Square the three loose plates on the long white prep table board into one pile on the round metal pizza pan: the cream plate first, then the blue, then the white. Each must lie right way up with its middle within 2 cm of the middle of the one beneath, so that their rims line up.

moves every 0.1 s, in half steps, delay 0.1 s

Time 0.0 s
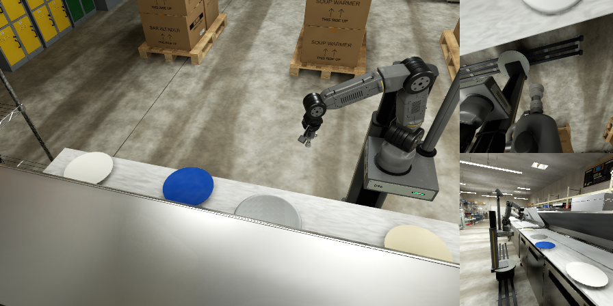C544 R568733497500600500404500528040e652661505

hold
R507504492
R520508480
R536516464
R550522451
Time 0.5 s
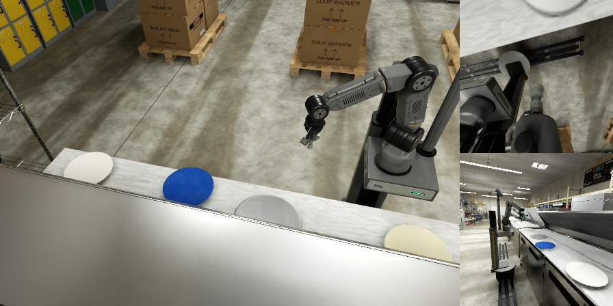C544 R573735493500600500404500528040e655660506

R562526439
R569530433
R571532432
R571532432
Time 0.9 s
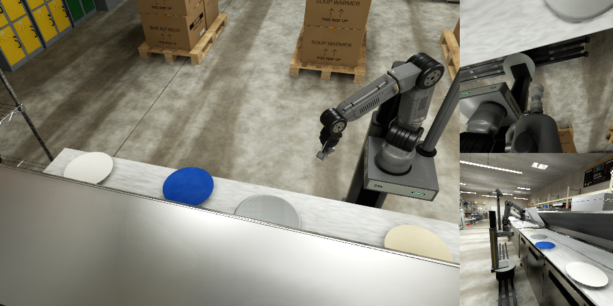C544 R585740480500600500404500528040e661659509

R571530429
R571530429
R570532430
R571532432
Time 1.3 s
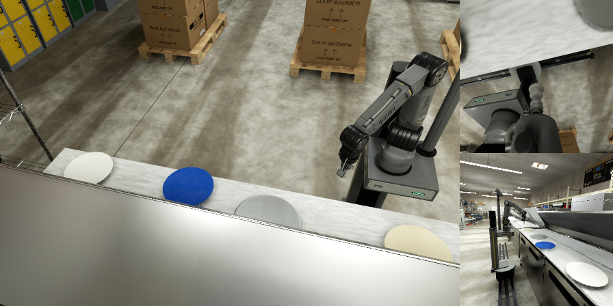C544 R603748463500600500404500528040e665658509

R571532432
R570532430
R570532430
R571532429
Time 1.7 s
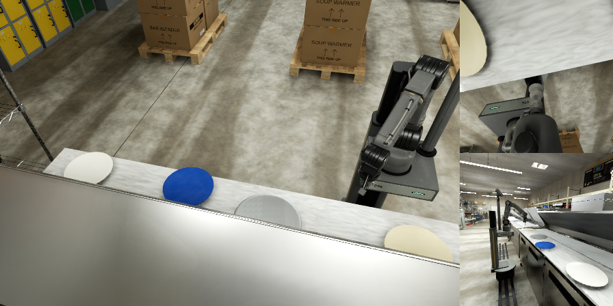C544 R616754449500600500404500529040e665658506

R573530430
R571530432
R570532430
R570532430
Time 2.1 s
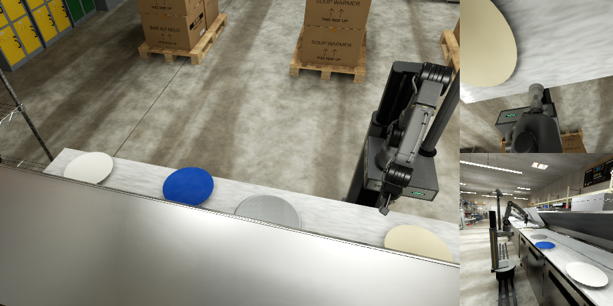C544 R634762432500600500404500529040e665661494

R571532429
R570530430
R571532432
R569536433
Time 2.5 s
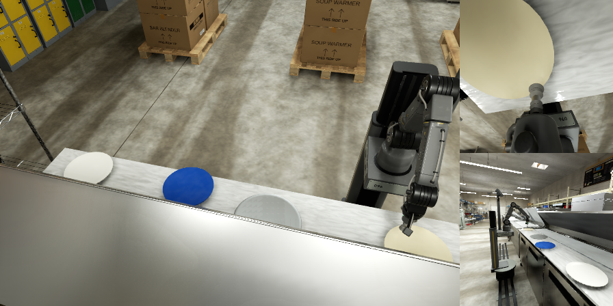C544 R647768418500600501404500529040e666664485

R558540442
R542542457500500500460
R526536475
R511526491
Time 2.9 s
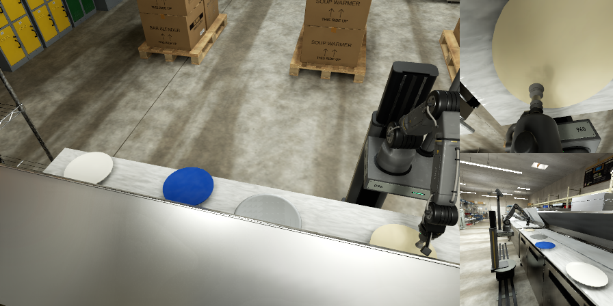C544 R659777407500600501404499529040e669670473

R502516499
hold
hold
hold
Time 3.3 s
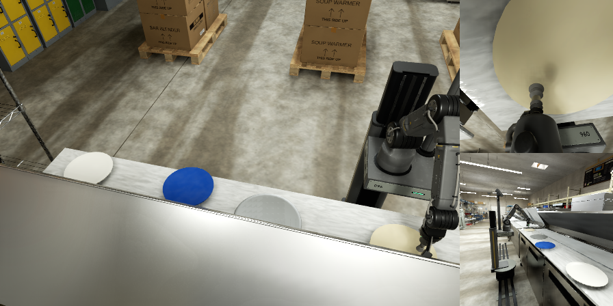C544 R660780406500600501404500529000e669672470

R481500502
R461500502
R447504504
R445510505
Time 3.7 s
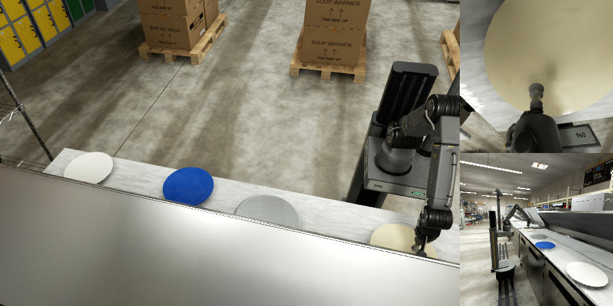C544 R652780407500600500404500529000e666672470

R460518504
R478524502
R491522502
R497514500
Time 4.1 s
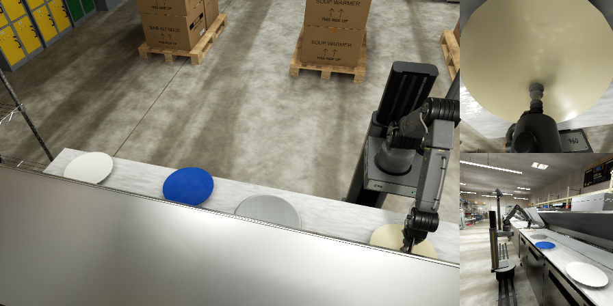C544 R647784407500600500404500529000e663674467

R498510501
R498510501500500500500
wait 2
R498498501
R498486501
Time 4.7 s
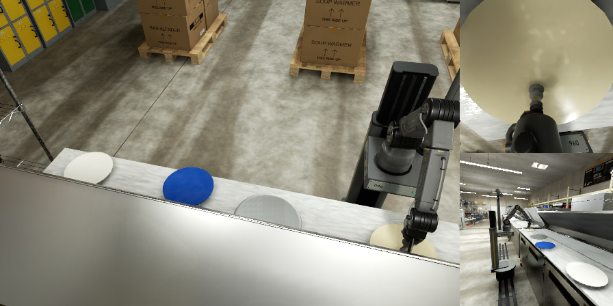C544 R647785407500600500404500529000e663674467

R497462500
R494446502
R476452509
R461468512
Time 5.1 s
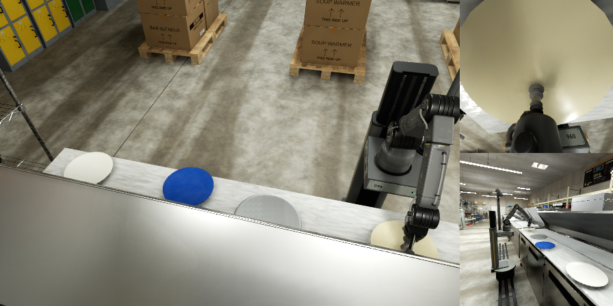C544 R646778407500600500404500529000e664671471

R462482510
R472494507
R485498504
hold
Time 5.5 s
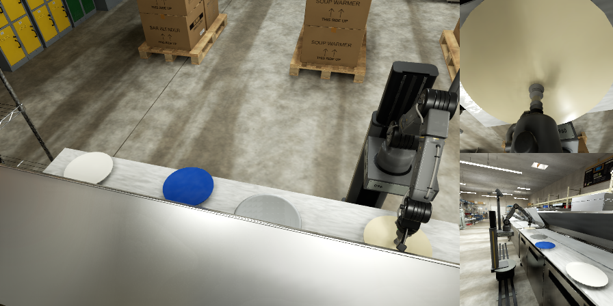C544 R638774410500600500404500529000e661670474

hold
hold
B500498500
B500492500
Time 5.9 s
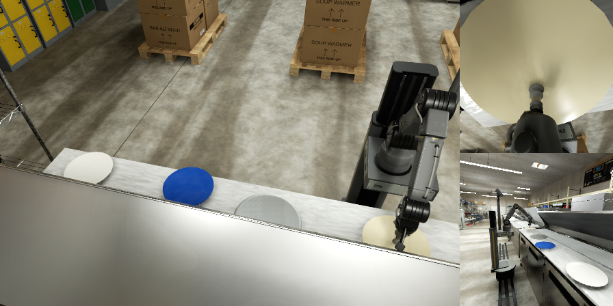C544 R638774410500600500404500529000e661670474

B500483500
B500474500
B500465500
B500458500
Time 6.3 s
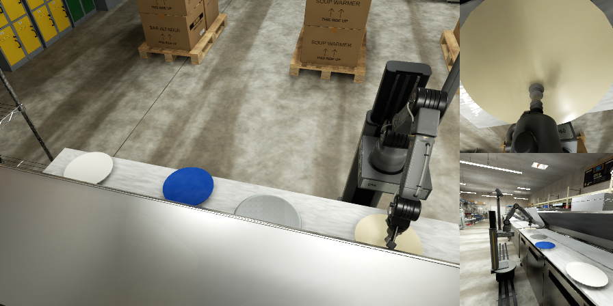C544 R630774412500600500404500529000e655670476

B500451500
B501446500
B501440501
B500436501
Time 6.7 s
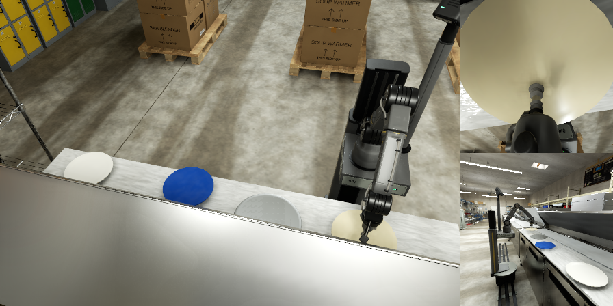C544 R605774419500600500404500528000e628670484

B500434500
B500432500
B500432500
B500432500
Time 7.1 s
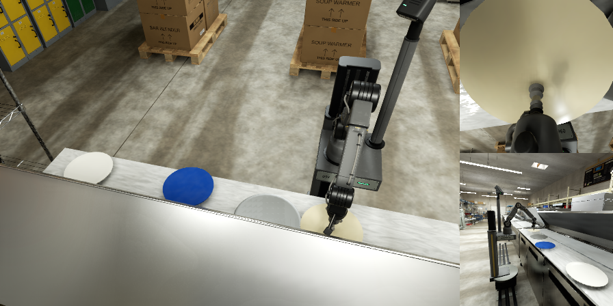C544 R576774428500600500404500528000e600670492

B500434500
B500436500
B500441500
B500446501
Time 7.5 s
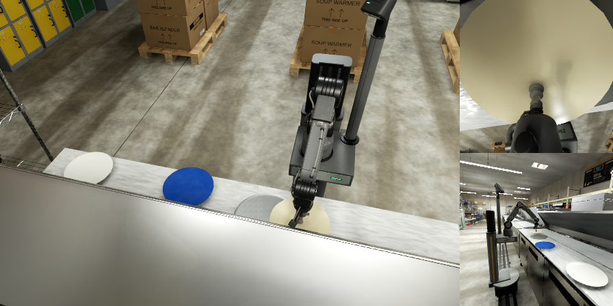C544 R552774435500600500404500528000e579670498

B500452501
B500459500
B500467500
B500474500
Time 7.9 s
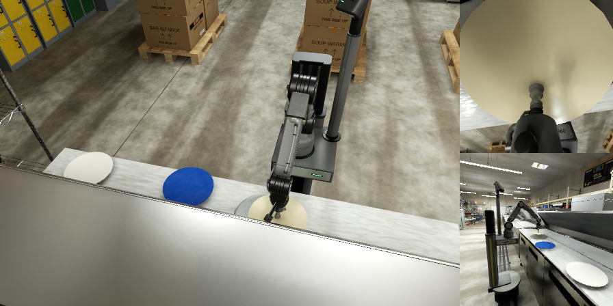C544 R531774441500600500404500528000e555670505

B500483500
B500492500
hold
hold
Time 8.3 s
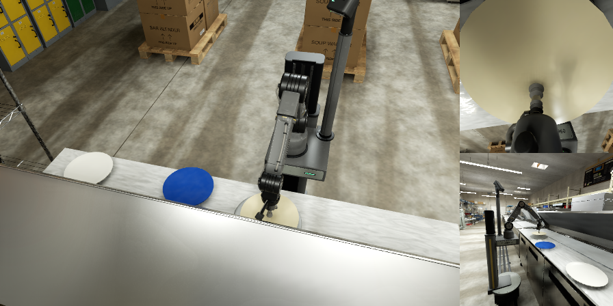C544 R527774442500600500404500528000e550670506

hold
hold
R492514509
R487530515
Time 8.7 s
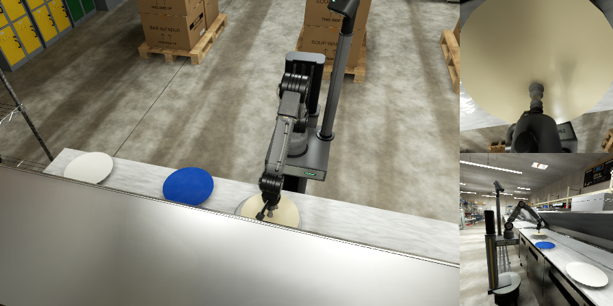C544 R527774442500600500404500528000e551670506

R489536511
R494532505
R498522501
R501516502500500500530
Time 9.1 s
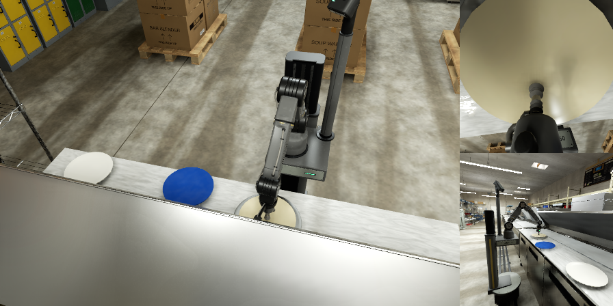C544 R525782444500600500404500528000e548672503

hold
R500504500
hold
hold
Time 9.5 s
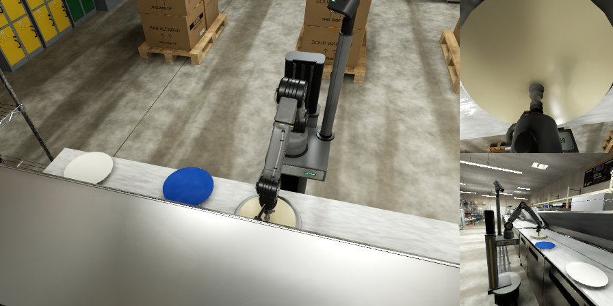C544 R525783444500600500404500528040e548673503

hold
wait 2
R498482501
R494464505
R469458519
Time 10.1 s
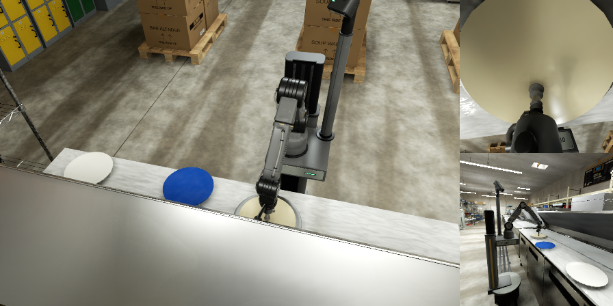C544 R525780445500600500404500528040e549671505

R441462531
R421476542
R411490549
R407498553
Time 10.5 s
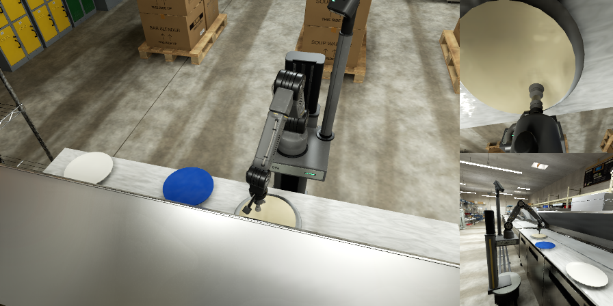C544 R511773452500600500404500528040e544669511

R405500551
R407500550
R405500551
R407500553
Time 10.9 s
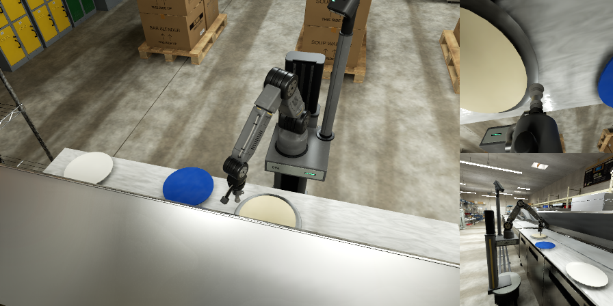C544 R490773464500600500404500528040e536670514

R405500551
R405502551
R407500550
R408500552
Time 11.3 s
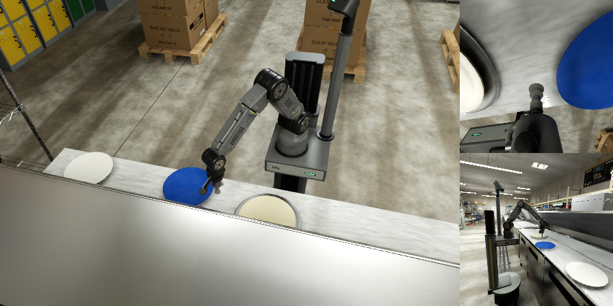C544 R472773474500600500404500528040e529672515

R408500552
R405504551
R410508550
R428520541
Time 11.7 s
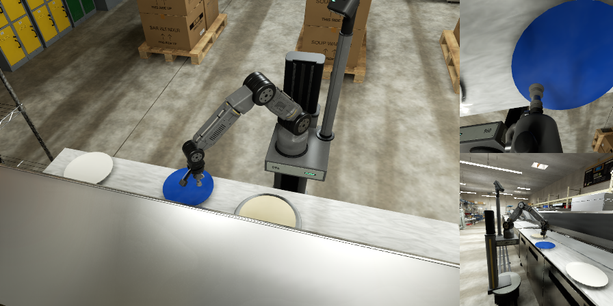C544 R449774487500600500404500528040e515679518

R450528527500500500460
R474528513
R491522505
R500512500
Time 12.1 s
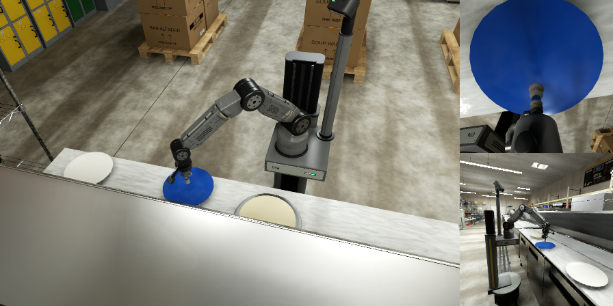C544 R440779492501600500404501528040e510684518

hold
hold
R500500500
R500502500
R500514500
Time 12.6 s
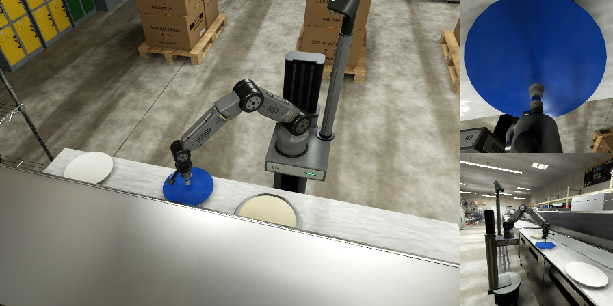C544 R440780492500600500404500528000e509685518

R502524499
R500524497
R500516497
R502508499
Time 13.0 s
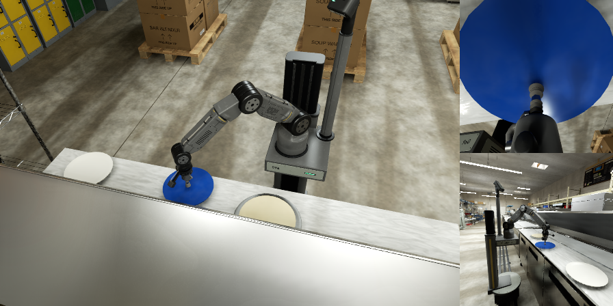C544 R440784491501600500404500528000e508686517

R502508499500500500500
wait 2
R502496499
R502482499
R502456499
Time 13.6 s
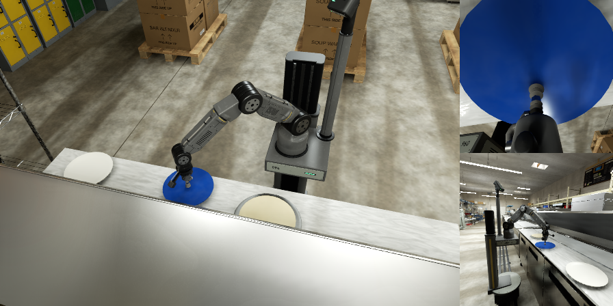C544 R440784491500600500404500528000e508686517

R506442498
R521446488
R535462480
R535480480
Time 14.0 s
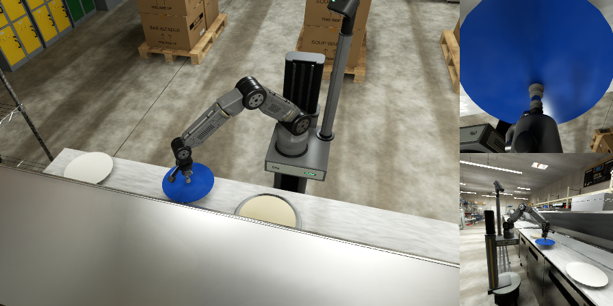C544 R442774490500600500404500528000e513681519

R525492486
R512498493
hold
hold
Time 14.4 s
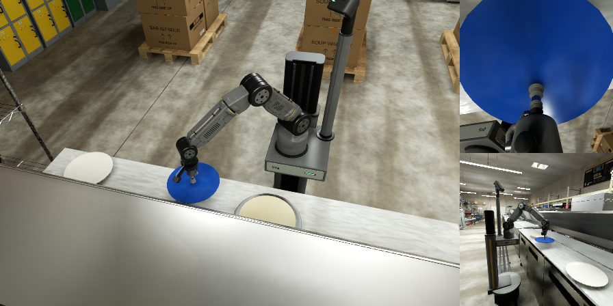C544 R448772487500600500404500528000e516678518

hold
R521498491
R544498478
R566498464
R578498457
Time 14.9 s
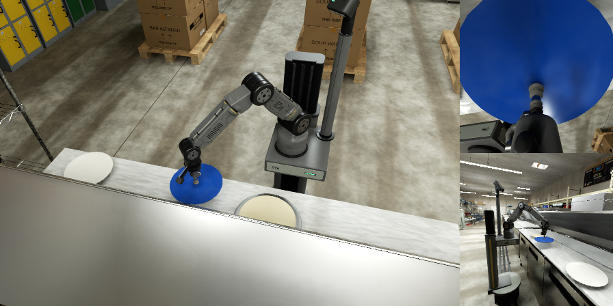C544 R453772485500600500404500528000e519676518

R589498451
R595498449
R598498446
R598498446
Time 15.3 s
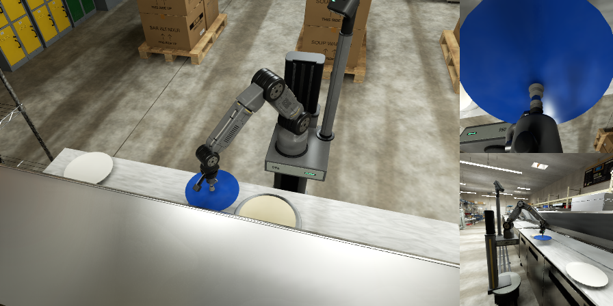C544 R471772474500600500404500528000e529672516

R598498446
R598498446
R598498446
R598500446
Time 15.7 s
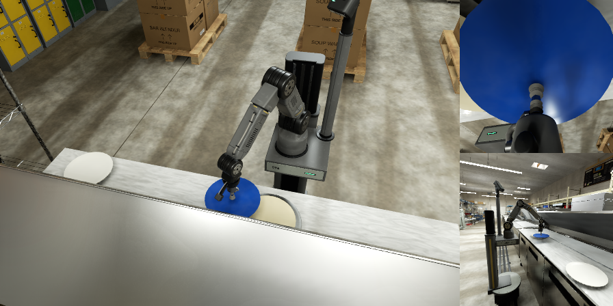C544 R496772461500600500404500528000e540668513

R598500446
R595500449
R582506456
R564514465
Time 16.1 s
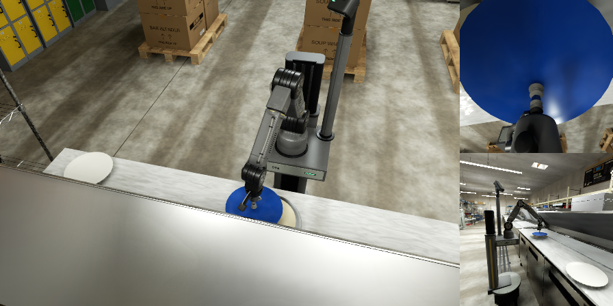C544 R514772450500600500404500528000e546668511

R538520478
R520524490
R508520497
R502516499500500500530
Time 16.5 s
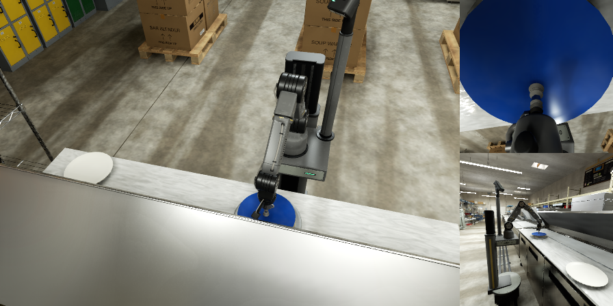C544 R524776445500600500404500528000e548670507

hold
R500502500
hold
hold
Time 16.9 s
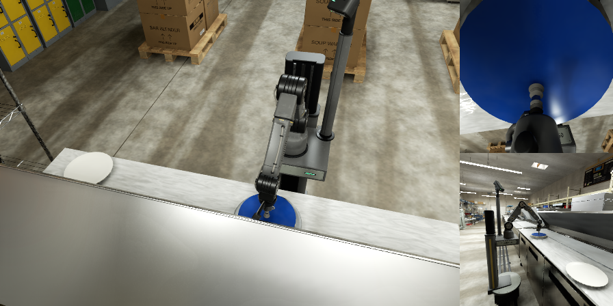C544 R524778445500600500404500528040e548671505

hold
hold
hold
R498486501
R498472501
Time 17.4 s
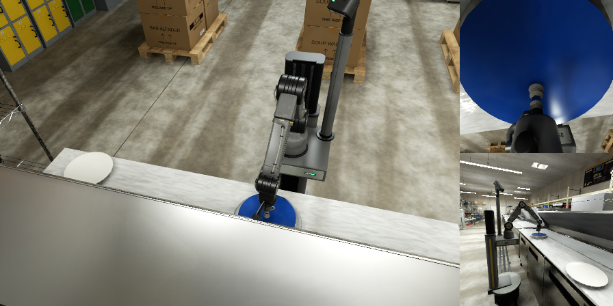C544 R524778445500600500404500528040e548671505

R500468500
R500470500
R500482500
hold
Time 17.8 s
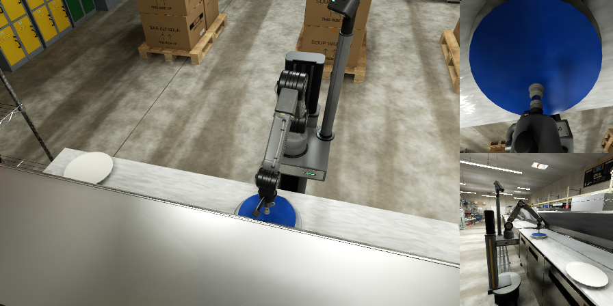C544 R524771445500600500404500528040e549668509

hold
hold
hold
B500498497
B500491490
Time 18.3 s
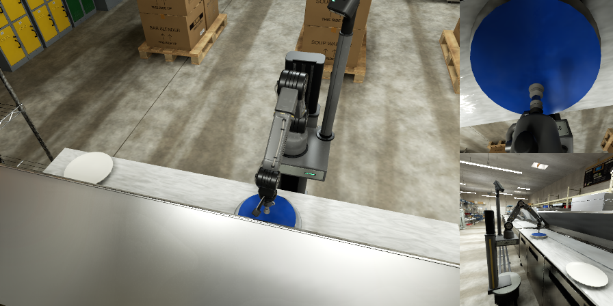C544 R524771445500600500404500528040e549669509

B500480480
B501469468
B502460458
B502452450
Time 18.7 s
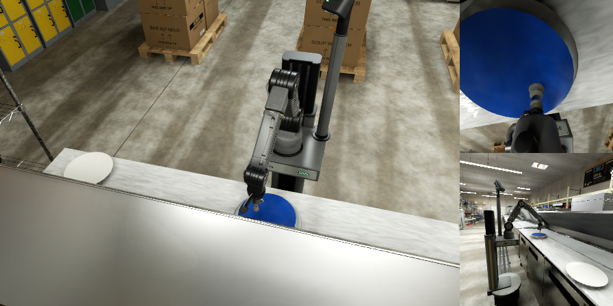C544 R506771451500600500406500535040e532669514

B505445444
B509440439
B511437435
B514436433
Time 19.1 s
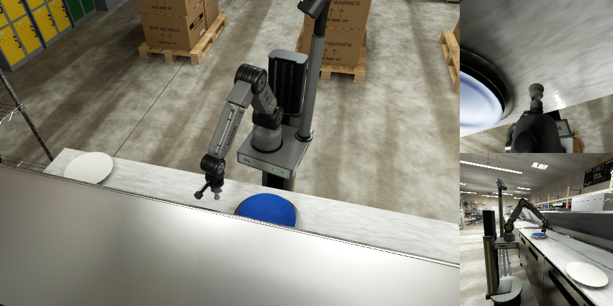C544 R468771466500600500413500549040e507669523

B518437434
B521441436
B522446440
B521453447
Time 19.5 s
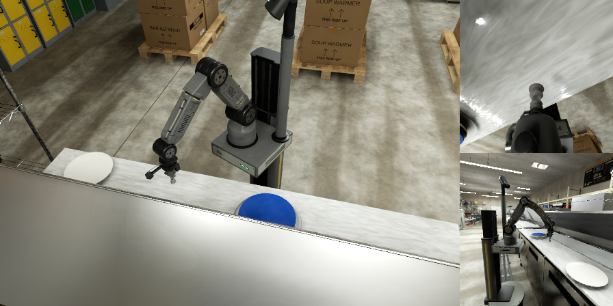C544 R421771490500600500425500566040e470669538

B520461454
B517470463
B513478473
B507490483
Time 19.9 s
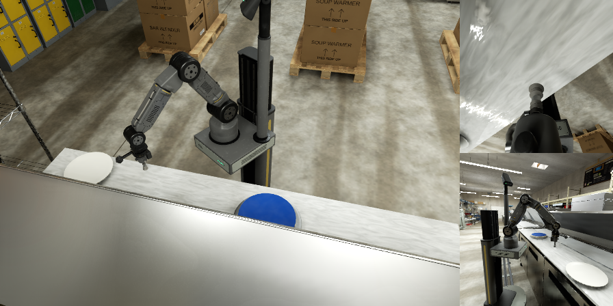C544 R389771509501600500435500576040e446669550

hold
hold
hold
R498500501
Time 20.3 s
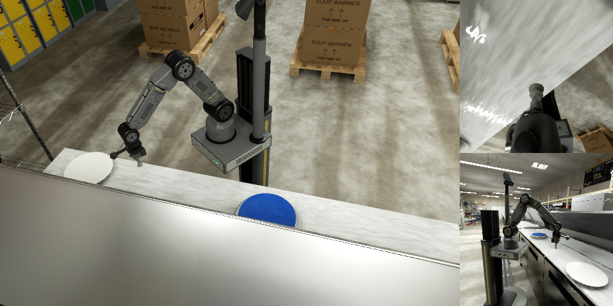C544 R385771513500600500437500578040e442669552

hold
hold
hold
R481500502
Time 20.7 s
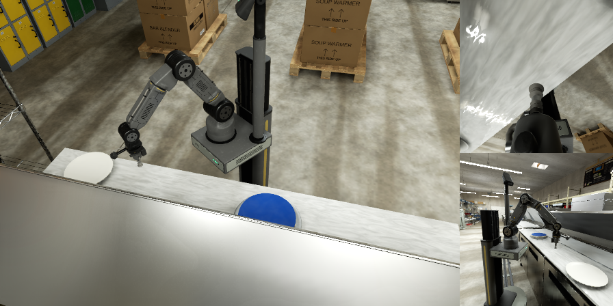C544 R385771513500600500437500578040e442668552

R459500506
R433500509
R417500511
R404502514
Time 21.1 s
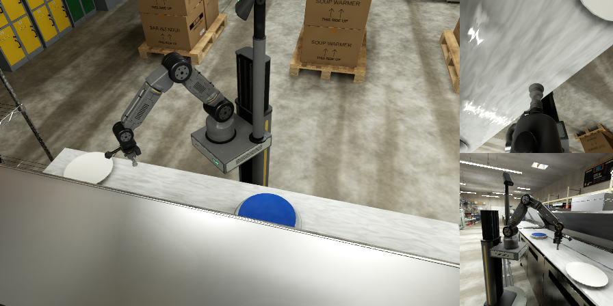C544 R376771514500600500437500578040e437671551

R396500516
R391500517
R391502517
R393502515
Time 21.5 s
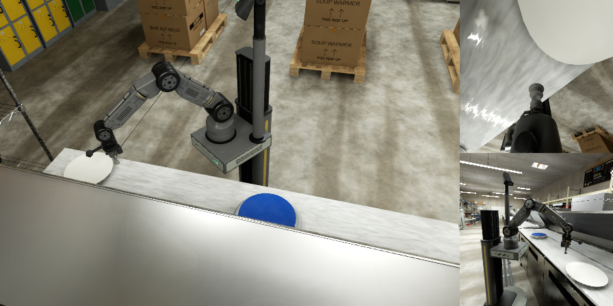C544 R354771517501600500437500578040e424681549

R393502515
R393506515
R397514515
R421528509
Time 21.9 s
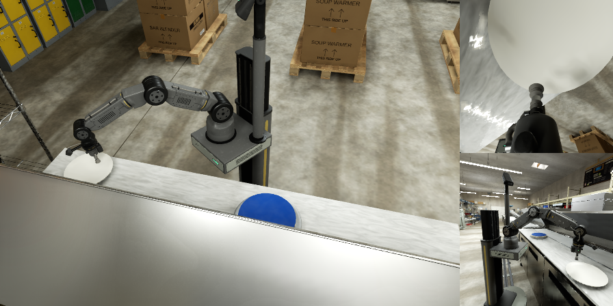C544 R327772522501600500437500578040e405705549

R448538505500500503460
R476534501
R492524499
R496512498
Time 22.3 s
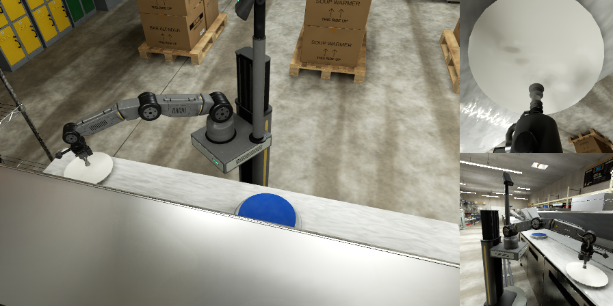C544 R318779523500600500437500578040e400717550

R499504498
R500500500
hold
hold
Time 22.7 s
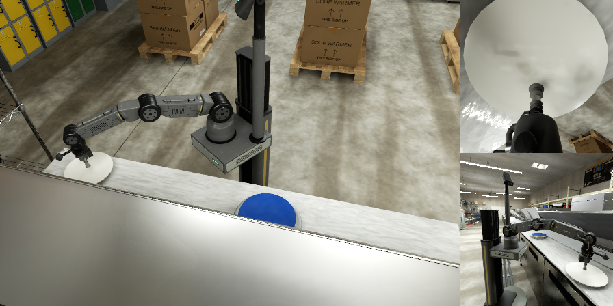C544 R318780523500600500437500578000e400718550

hold
R500512500
R499526498
R499526498
R499514498
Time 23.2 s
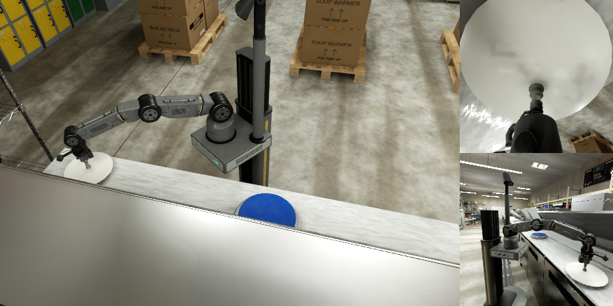C544 R317783523500600500437500578000e399719549

R499508498
hold
hold
R502494499
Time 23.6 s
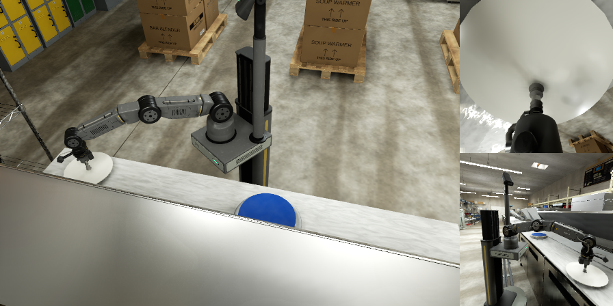C544 R317784522500600500437500578000e399720549

R503476500
R506446501
R510428503
R526432495
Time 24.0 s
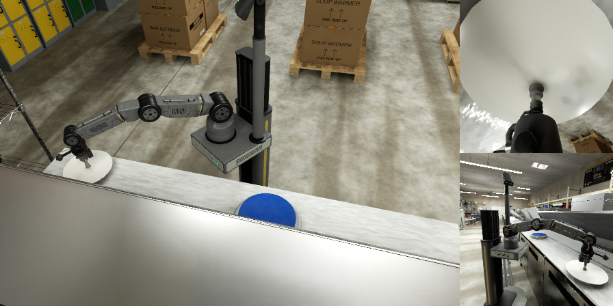C544 R318779522500600500437500578000e400716549

R541444488
R543466487
R533488490
R516500495
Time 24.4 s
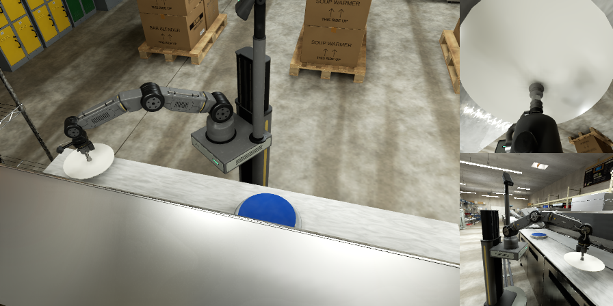C544 R326767520500600500437500578000e407701549

R506498498
R500498500
hold
R503498498
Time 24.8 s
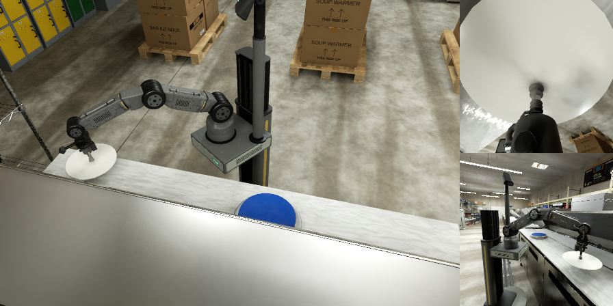C544 R327767520500600500437500578000e408700549

R521498491
R543498484
R567498475
R585498469
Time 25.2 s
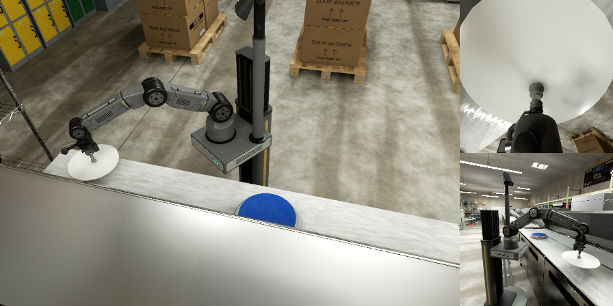C544 R332768518500600500437500578000e411696548

R597496465
R603496463
R604498461
R604498461
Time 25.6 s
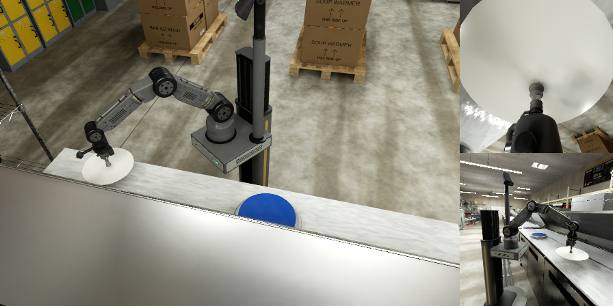C544 R355767509499600500437499578000e427680546

R604498461
R604498461
R606498460
R606498460
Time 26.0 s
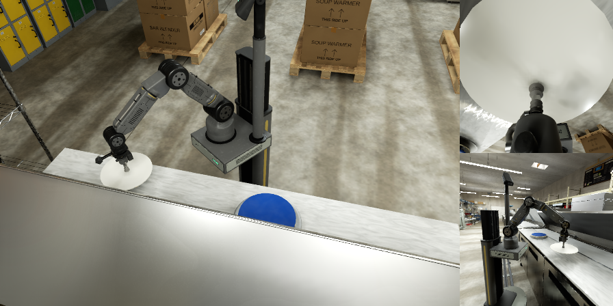C544 R378768500500600500437499578000e439672546

R604498461
R602498461
R604498461
R606498460
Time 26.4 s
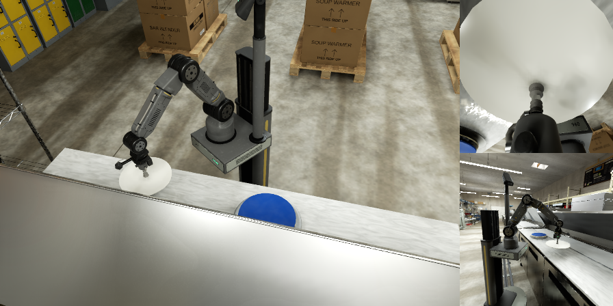C544 R398767493500600500437499578000e447668546

R604498461
R604498461
R604498461
R604498461
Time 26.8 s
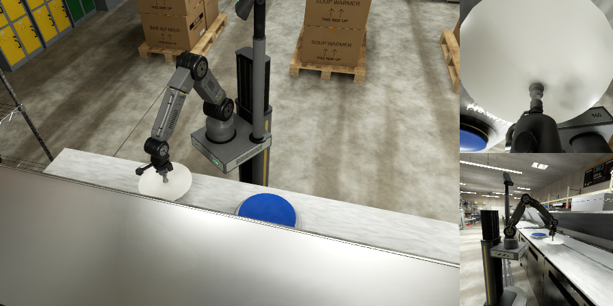C544 R425767483500600500437499578000e458666545

R604498461
R604500461
R604500461
R604498461
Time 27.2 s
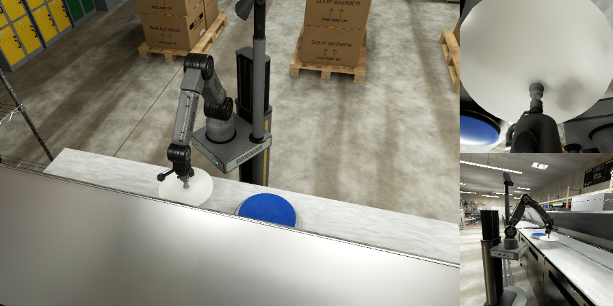C544 R445767475500600500437499578000e463666543

R603498460
R604498461
R604498461
R604498461
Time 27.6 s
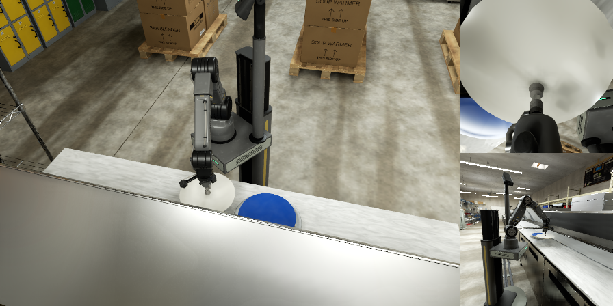C544 R468768466500600501437499578000e469667537

R604500461
R604500461
R604498461499500498500
R604498461
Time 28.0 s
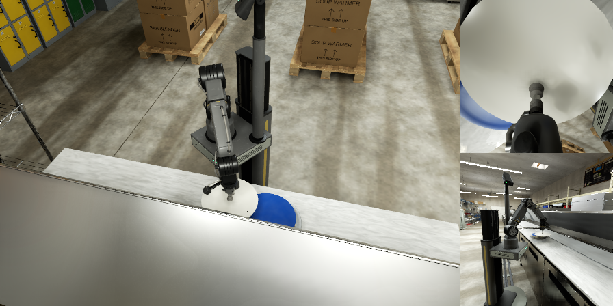C544 R494768456500600501437499578000e479673528

R604498461
R602500461
R587508468
R567516475
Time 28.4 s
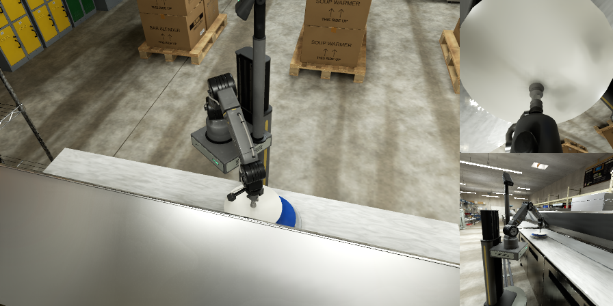C544 R516768448500600501437500578000e488681520

R542520485
R522524493
R508520497
R502516499500500500530
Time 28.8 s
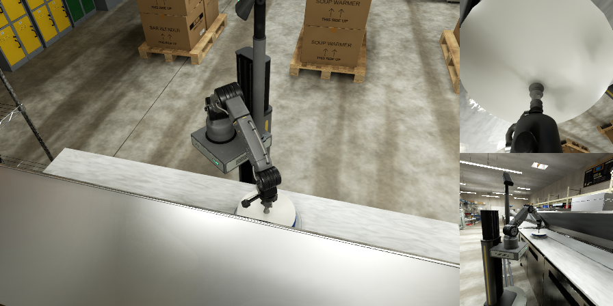C544 R524772445500600500437500578000e491685517

hold
R498502501
hold
hold
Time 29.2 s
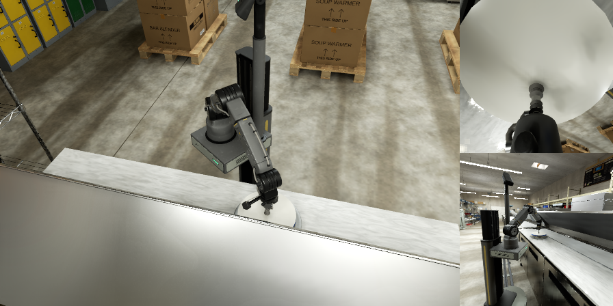C544 R525774445500600500437500578040e492686516

hold
R500482500
R498460501
R497436510
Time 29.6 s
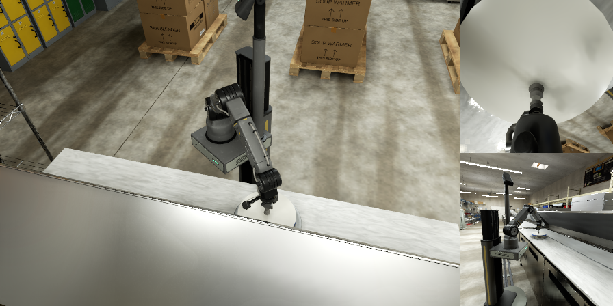C544 R525771445500600500437500578040e491684517

R495418519
R492416535
R488426543
R488446540
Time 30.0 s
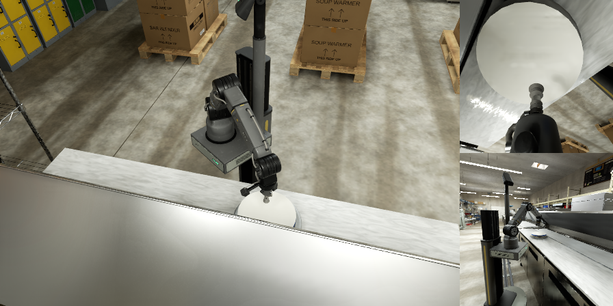C544 R523756449500600500437500578040e489678524

R492466529
R497484515
hold
hold
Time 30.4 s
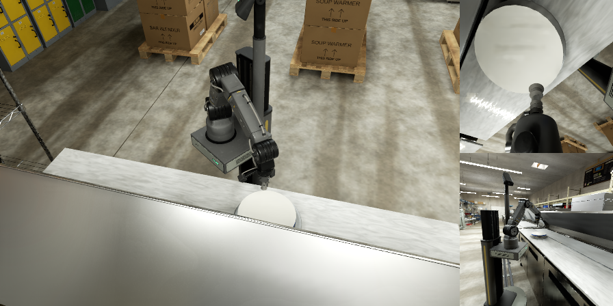C544 R522748456500600500437500578040e487672532

hold
R500500500
hold
hold
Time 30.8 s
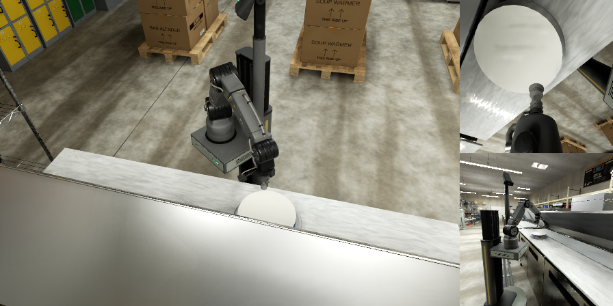C544 R522748456500600500437500578040e487672531

hold
hold
hold
hold
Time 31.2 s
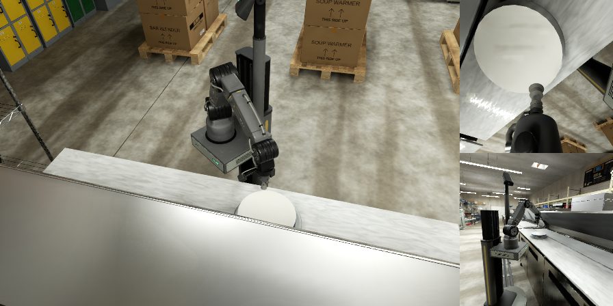C544 R522748456500600500437500578040e487672531

done
